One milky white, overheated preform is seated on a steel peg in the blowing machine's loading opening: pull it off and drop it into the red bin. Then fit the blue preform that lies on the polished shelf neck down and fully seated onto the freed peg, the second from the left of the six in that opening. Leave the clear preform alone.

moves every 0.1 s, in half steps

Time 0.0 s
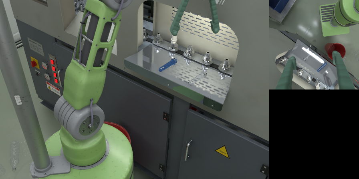C540 R552649515500600500401500490140e478577453

R500500500500500500460
R499504509507500502460
R496510520515500506460
R494516527523498507500
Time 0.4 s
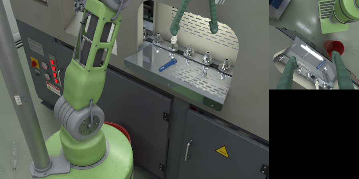C540 R551651518497600507401498490133e479577452

R495522537530498509460
R493524542535498512460
R493526544536498513460
R493524544536498513460
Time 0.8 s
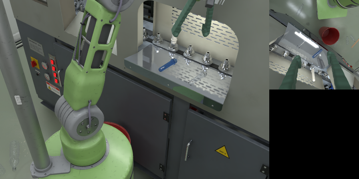C540 R550656527488594532401492486098e479576448

R492524545537498511460
R490526547537500509461
R491526549537502509500
R492530553537506509500
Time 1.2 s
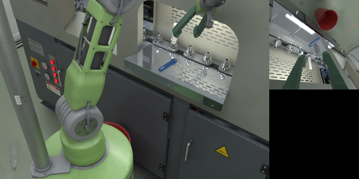C540 R548662538481580557402488484062e480576446

R491532558536510507500
R491534562535512505500
R490536564533516504500
R491540570530522501500
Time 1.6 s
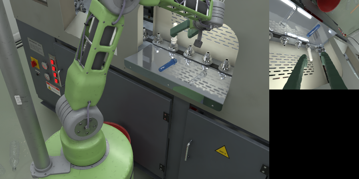C540 R546670552486562578401487492054e482577446

R489544577528524497500
R486550585523526494500
R487554590516528493500
R487554590511528490500
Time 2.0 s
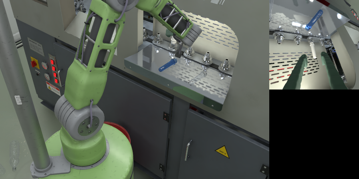C540 R544682571505549587401492510054e482578453

R488552584506526487500
R488546573501522489500
R488536561499518490500
R490524541499512492500
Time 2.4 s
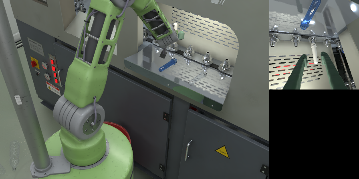C540 R541691586522547585403499525054e480581464

hold
hold
hold
R499500503
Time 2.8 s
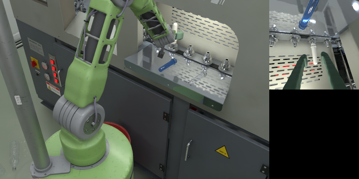C540 R541692587523547585404500526054e480582466

R502506514500500500490
R508516531
R514524550
R517532564
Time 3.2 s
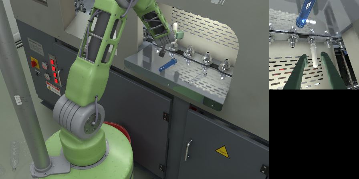C540 R543696595523547585403500526051e483585471

R519532563
R516528554
R512522544
R509516533
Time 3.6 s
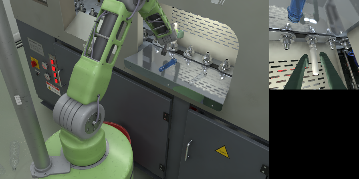C540 R547702607523547585403500526044e487593481

R507510521
hold
hold
R500500500
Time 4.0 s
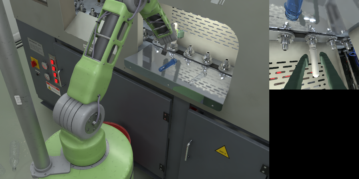C540 R547703608523547585404500526044e488595483

R500500500500500500460
R500500500500500500460
R500500500500500500460
hold
R500500500500500500460
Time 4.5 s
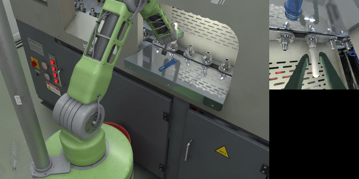C540 R547703608523547585404500526036e488595483

R500500500500500500464
hold
hold
hold
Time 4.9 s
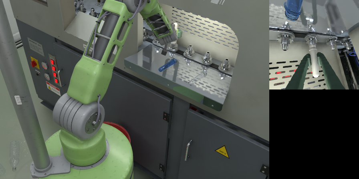C540 R547703608523547585404500526022e488595483

hold
hold
hold
hold
hold
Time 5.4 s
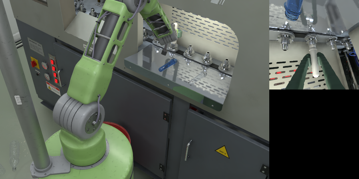C540 R547703608523547585404500526021e488595483

R500494500
R500486500
R500474500
R500466500
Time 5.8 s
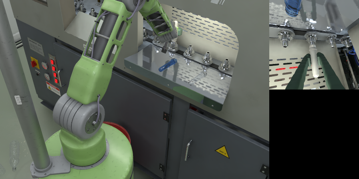C540 R547699608523547585404500526021e487594482

R500460500
R500460500
R500474500
hold
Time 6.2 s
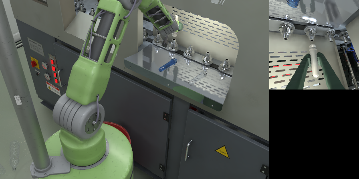C540 R547692608523547585404500526021e485590479

hold
R500500500
R496498495
R481498479
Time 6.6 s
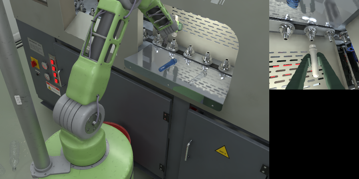C540 R547692607523547585404500526021e485590478

R461498458
R442496437499500503500
R430496426497498505500
R423500424497498509500
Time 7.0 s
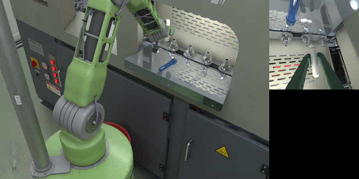C540 R533691593522548585404498526021e478583470

R419504426496498514500
R415506427495498516500
R414510429492498521500
R411516434490498527500
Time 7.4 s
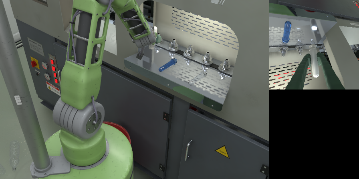C540 R515693577516553583405486527021e468576457

R410524437489498531500
R412536443485498532500
R414548450481500533500
R424564460480502534500
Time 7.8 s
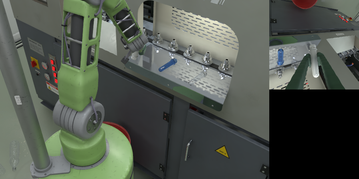C540 R495701565502564577411467530021e462573450

R432574472477502533500
R442582483475502531500
R451588491474502530500
R457594497473504526500
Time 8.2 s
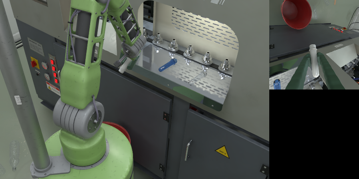C540 R483720561488576563421454540021e466576459

R461598502470504524500
R461602504470504524500
R463604504471506522500
R464602505472506518500
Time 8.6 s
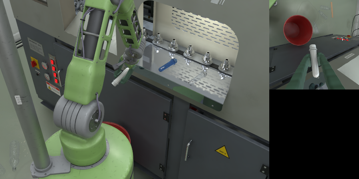C540 R475743562475586545431452554021e473586479

R462600506471506514500
R462602506472508511500
R464602505473508507500
R463602504473506502500
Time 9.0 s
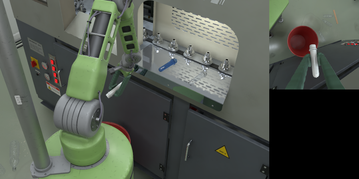C540 R466766563471592526437461567021e475602498

R464602505475506500500
R465602507476508497500
R464602505477508495500
R464600505480506492500
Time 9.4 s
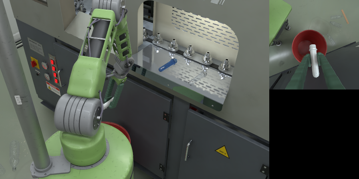C540 R458790564474596509439477576021e471621515

R465600507484506490500
R465602507486506488500
R466602507487506485500
R465602507491506484500
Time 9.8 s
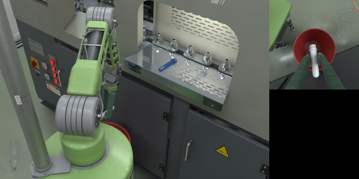C540 R450813566483599497440492580021e461641526

R465602507493508484500
R465600507493506484500
R466598507494506483500
R470586506497506484500
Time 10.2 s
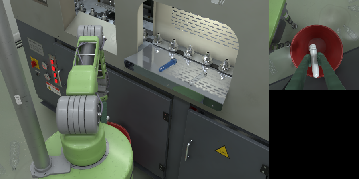C540 R442835567496599490444506583021e448664532

R476568504498504486500
R488536502
R498510501
hold
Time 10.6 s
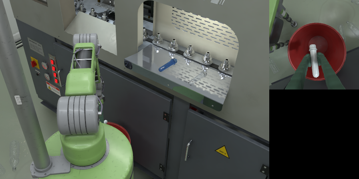C540 R440842568501599490445509583021e442674532

hold
R498500501500500500524
hold
hold
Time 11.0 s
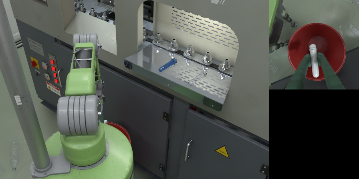C540 R440842568501600490445509583021e442674532

hold
hold
hold
hold
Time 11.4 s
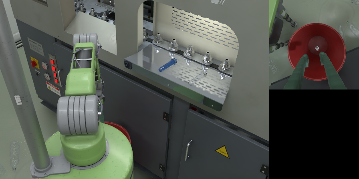C540 R440842568501600490445509583046e442674532

hold
hold
hold
hold
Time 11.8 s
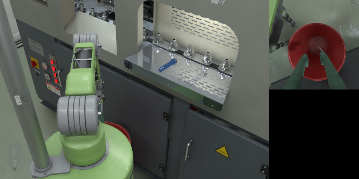C540 R440842568501600490445509583046e442674532

R512474498499500498510
R523444494501498497500
R533420491505498496500
R541408489506498494500
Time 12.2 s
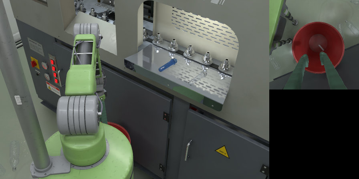C540 R446828566503600494445507583047e444661532

R542400488504496494500
R542400488503496495500
R543400490504496494500
R543400490504498492500
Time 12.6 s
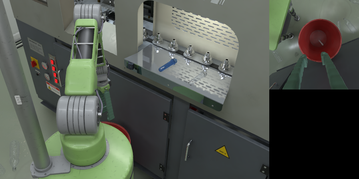C540 R455806564507600499442505582056e449638526

R542400488502498493500
R542400488502496493500
R542400488504496494500
R541400489504498494500
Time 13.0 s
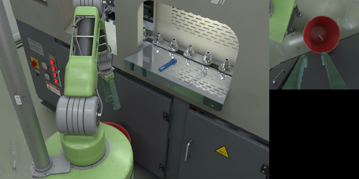C540 R465783561511599504440503580056e453617516

R543400490504498492500
R543400490504498492500
R543400490504498494500
R543400490504496494500
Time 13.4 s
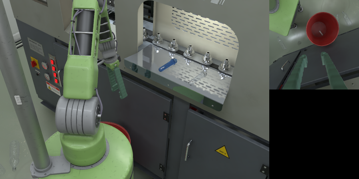C540 R474760559515598509439502579056e456600501

R541400491504496492500
R541400489504498492500
R541400489504498494500
R544402488504498494500
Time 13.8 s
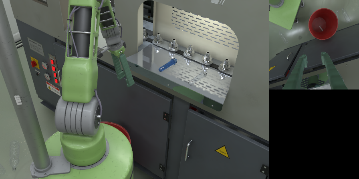C540 R484738556519597514437501578056e457586484

R548402493504498492500
R553406495504498492500
R565416500504496494500
R579428504504496494500
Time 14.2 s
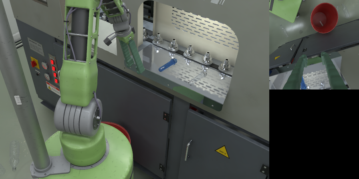C540 R497717556522596519435500576056e459578469

R591442508504498494500
R597454513504498494500
R600466516504498494500
R599478518504500494500
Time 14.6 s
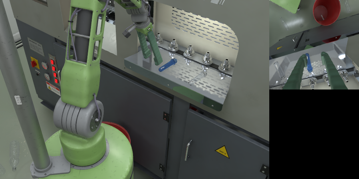C540 R519708559524594523434499575056e464578465

R581486518503500495500
R559492512503500495500
R532496507
hold
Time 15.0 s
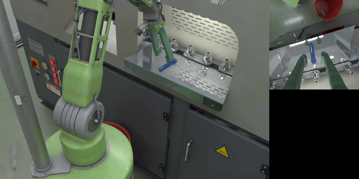C540 R530706561526594524434499575056e469580468

R500500500
hold
R502504499499500498492
R510524499
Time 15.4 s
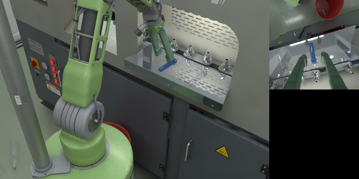C540 R530707561527593524434500575056e469580468

R519548500500500500500
R521556506
R518550509
R511540509
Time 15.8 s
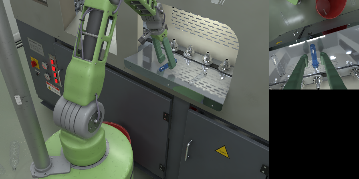C540 R534718562527593523434500575048e474584474

R507528508
R504514505
hold
R499500498
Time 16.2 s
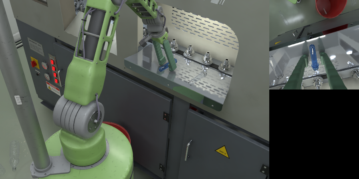C540 R535722563527593524434500575048e475586477

R499500498500500500460
R502500499500500500460
R501500502500500500460
R500500500
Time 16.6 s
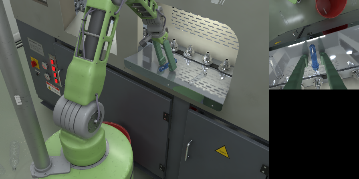C540 R535722563527593524434500575047e475586477

hold
R500500500500500500460
R500500500500500500463
hold
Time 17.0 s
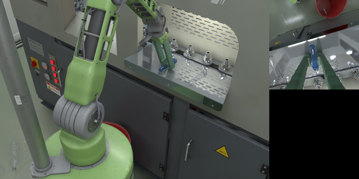C540 R535722563527593524434500575024e475586477

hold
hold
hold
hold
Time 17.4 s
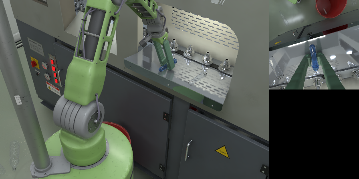C540 R535722563527593524434500575023e475586477

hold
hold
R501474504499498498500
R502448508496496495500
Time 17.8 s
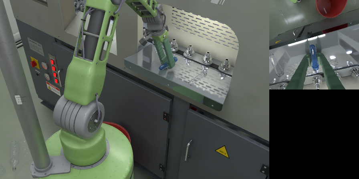C540 R535718564528593524433501574023e475585476

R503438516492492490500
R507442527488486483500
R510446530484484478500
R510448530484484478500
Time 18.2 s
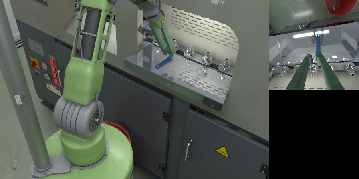C540 R537705569538591518427517566009e471584476

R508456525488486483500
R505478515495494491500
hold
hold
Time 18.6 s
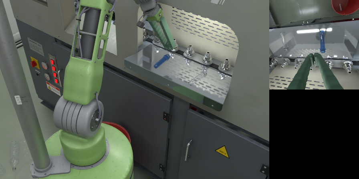C540 R538701572542589516425524562000e469585478

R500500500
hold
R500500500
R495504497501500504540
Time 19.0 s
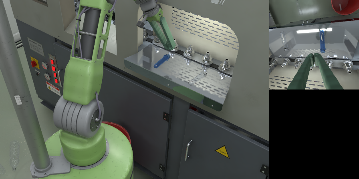C540 R537701572542589516425524562000e469585478

R481510494505500509540
R467518488509500514540
R455522485513500521540
R453524486514500523540
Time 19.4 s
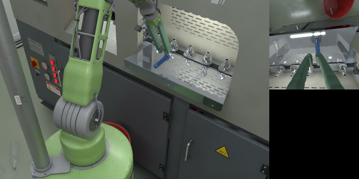C540 R529705569531592523423509563017e469583474

R462520487511502520540
R474516492507500515534
R488508496
R497502499501500502500
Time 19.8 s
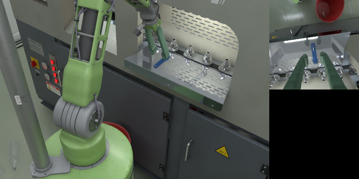C540 R525708567523593528423500564053e469581470

hold
hold
R506524506500500500492
R511546513
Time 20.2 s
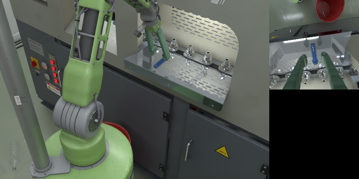C540 R526711568523593528423500564055e470582472

R511552515
R511546513
R509536508
R507526508
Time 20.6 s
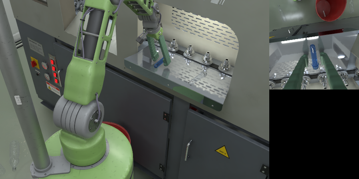C540 R528721571523593527423500564048e473586478

R504514505
hold
hold
R500500500500500500460
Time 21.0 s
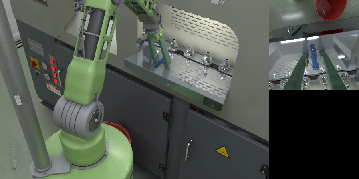C540 R528721572523593528423500564048e474587479

R500502500500500500460
R500500500500500500460
hold
R498500501
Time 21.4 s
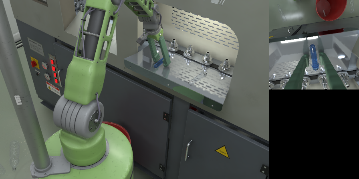C540 R528722572523593528423500564036e474587479

R498500501500500500460
R500500500
hold
hold
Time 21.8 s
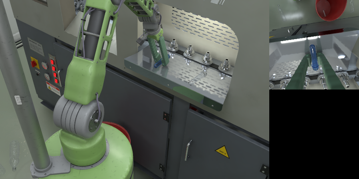C540 R528722572523593528423500564023e474587480

hold
hold
hold
hold
hold
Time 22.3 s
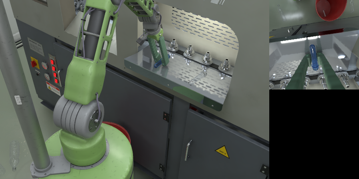C540 R528722572523593528423500564023e474587480

R497474499
R494448496497498497500
R488438489492490488500
R484442484487486481500
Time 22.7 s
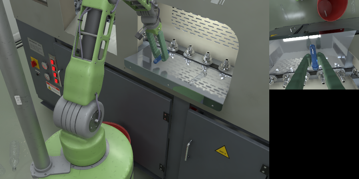C540 R527713570526593526421505561023e470584475

R482444483487484479500
R479448482487484479500
R482454483487486481500
R486460488489488485500
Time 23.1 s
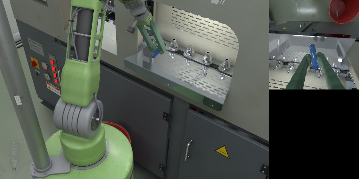C540 R522701566538590522416523550023e463579469

R491476492493492492500
R499494496497498497500
hold
hold
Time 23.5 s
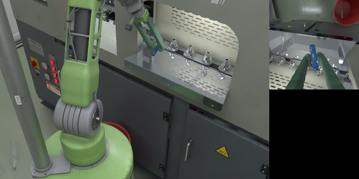C540 R522698565541589520416529546023e461579468

hold
hold
R501500502489458485500
R501500502477418468500
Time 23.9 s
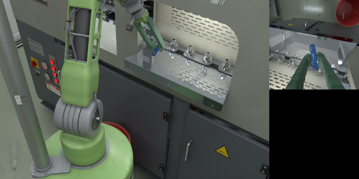C540 R522698566542588522412534533023e461578467

R497496499474408460500
R500498500471408457500
R503500503468412454500
R501498504469416449500
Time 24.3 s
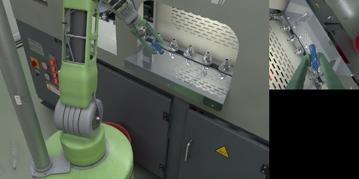C540 R522698566550579537430561463023e458576461

R498498501468422447500
R500498500467426445500
R501498504467428444500
R501498504464430440500
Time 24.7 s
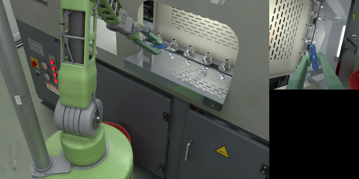C540 R522698566555567549493562422023e457575459

R501496502462432435500
R501496504463434432500
R514494523474450445500
R530490547489474466500
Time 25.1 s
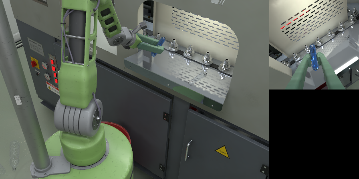C540 R523697568559554560554529421023e458576462

R542488570496486476500
R550486583500486475500
R555484585502484474500
R555484585502484474500
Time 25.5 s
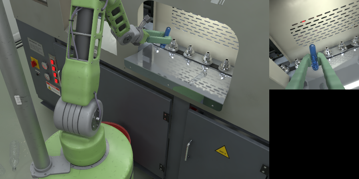C540 R534694585561544566567515428023e464582474

R552484582500486475500
R549484579501486477500
R540488565502488480500
R531490549501492485500
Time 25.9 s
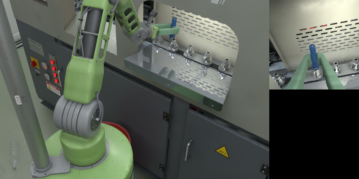C540 R544691602561534572576502435023e471589485

R518494528501494491500
hold
R502498499
hold
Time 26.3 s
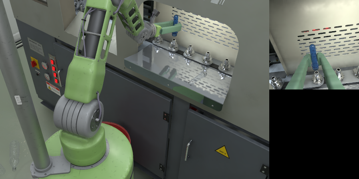C540 R546690606560531574578500437023e473591487

hold
R499506498
R499514498
R500522500
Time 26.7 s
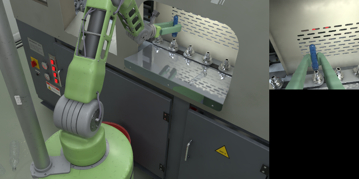C540 R546692606560531574578500437023e473592488

R502524499
R499524498
R500520500
R500518500
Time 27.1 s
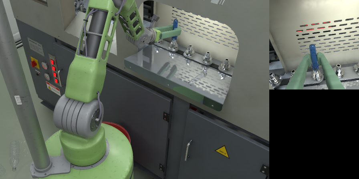C540 R546697606560531574578500437023e474594490

R500520500
R500518500
R500514500
R500510500
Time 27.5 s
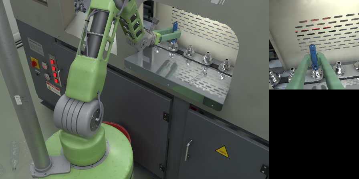C540 R546701606560531574578500437023e475596493

R500508500
R500506500
R500504500500500500500
hold
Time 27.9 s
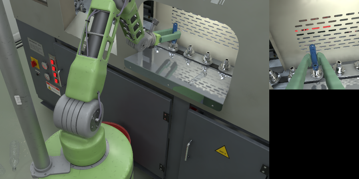C540 R546701606560531574578500437023e475597493

hold
R500504500500500500525
hold
hold
hold
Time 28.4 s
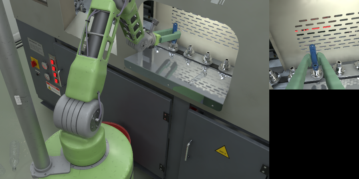C540 R546701606560531574578500437023e475597493

hold
hold
hold
hold
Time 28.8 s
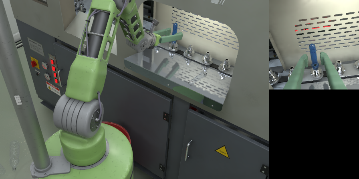C540 R546702606560531574578500437048e475597494

hold
hold
R496496493
R482490478
R468484460
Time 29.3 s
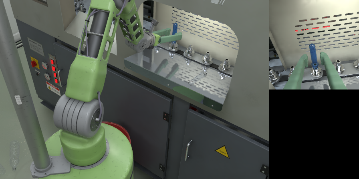C540 R545701604560531574578500437048e474596492

R454476443
R444472432
R439468429
R442470431
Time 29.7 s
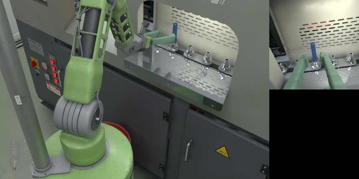C540 R533695589560531574578500437048e467586482

R450474438
R461480452
R479490475
hold
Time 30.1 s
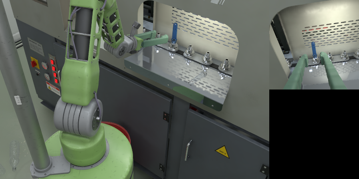C540 R524690579560531574578500437048e462581473

hold
hold
hold
hold
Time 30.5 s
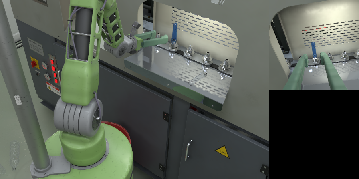C540 R525691579560531574578500437048e462581473

hold
hold
hold
hold
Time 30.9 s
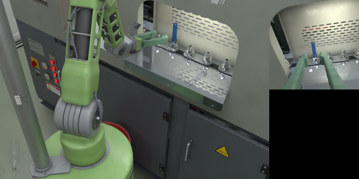C540 R525691579560531574578500437048e462581473

hold
hold
hold
hold
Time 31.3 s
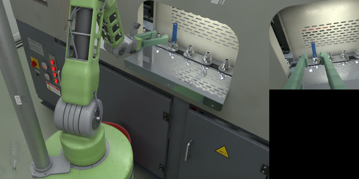C540 R525691579560531574578500437048e462581473

done
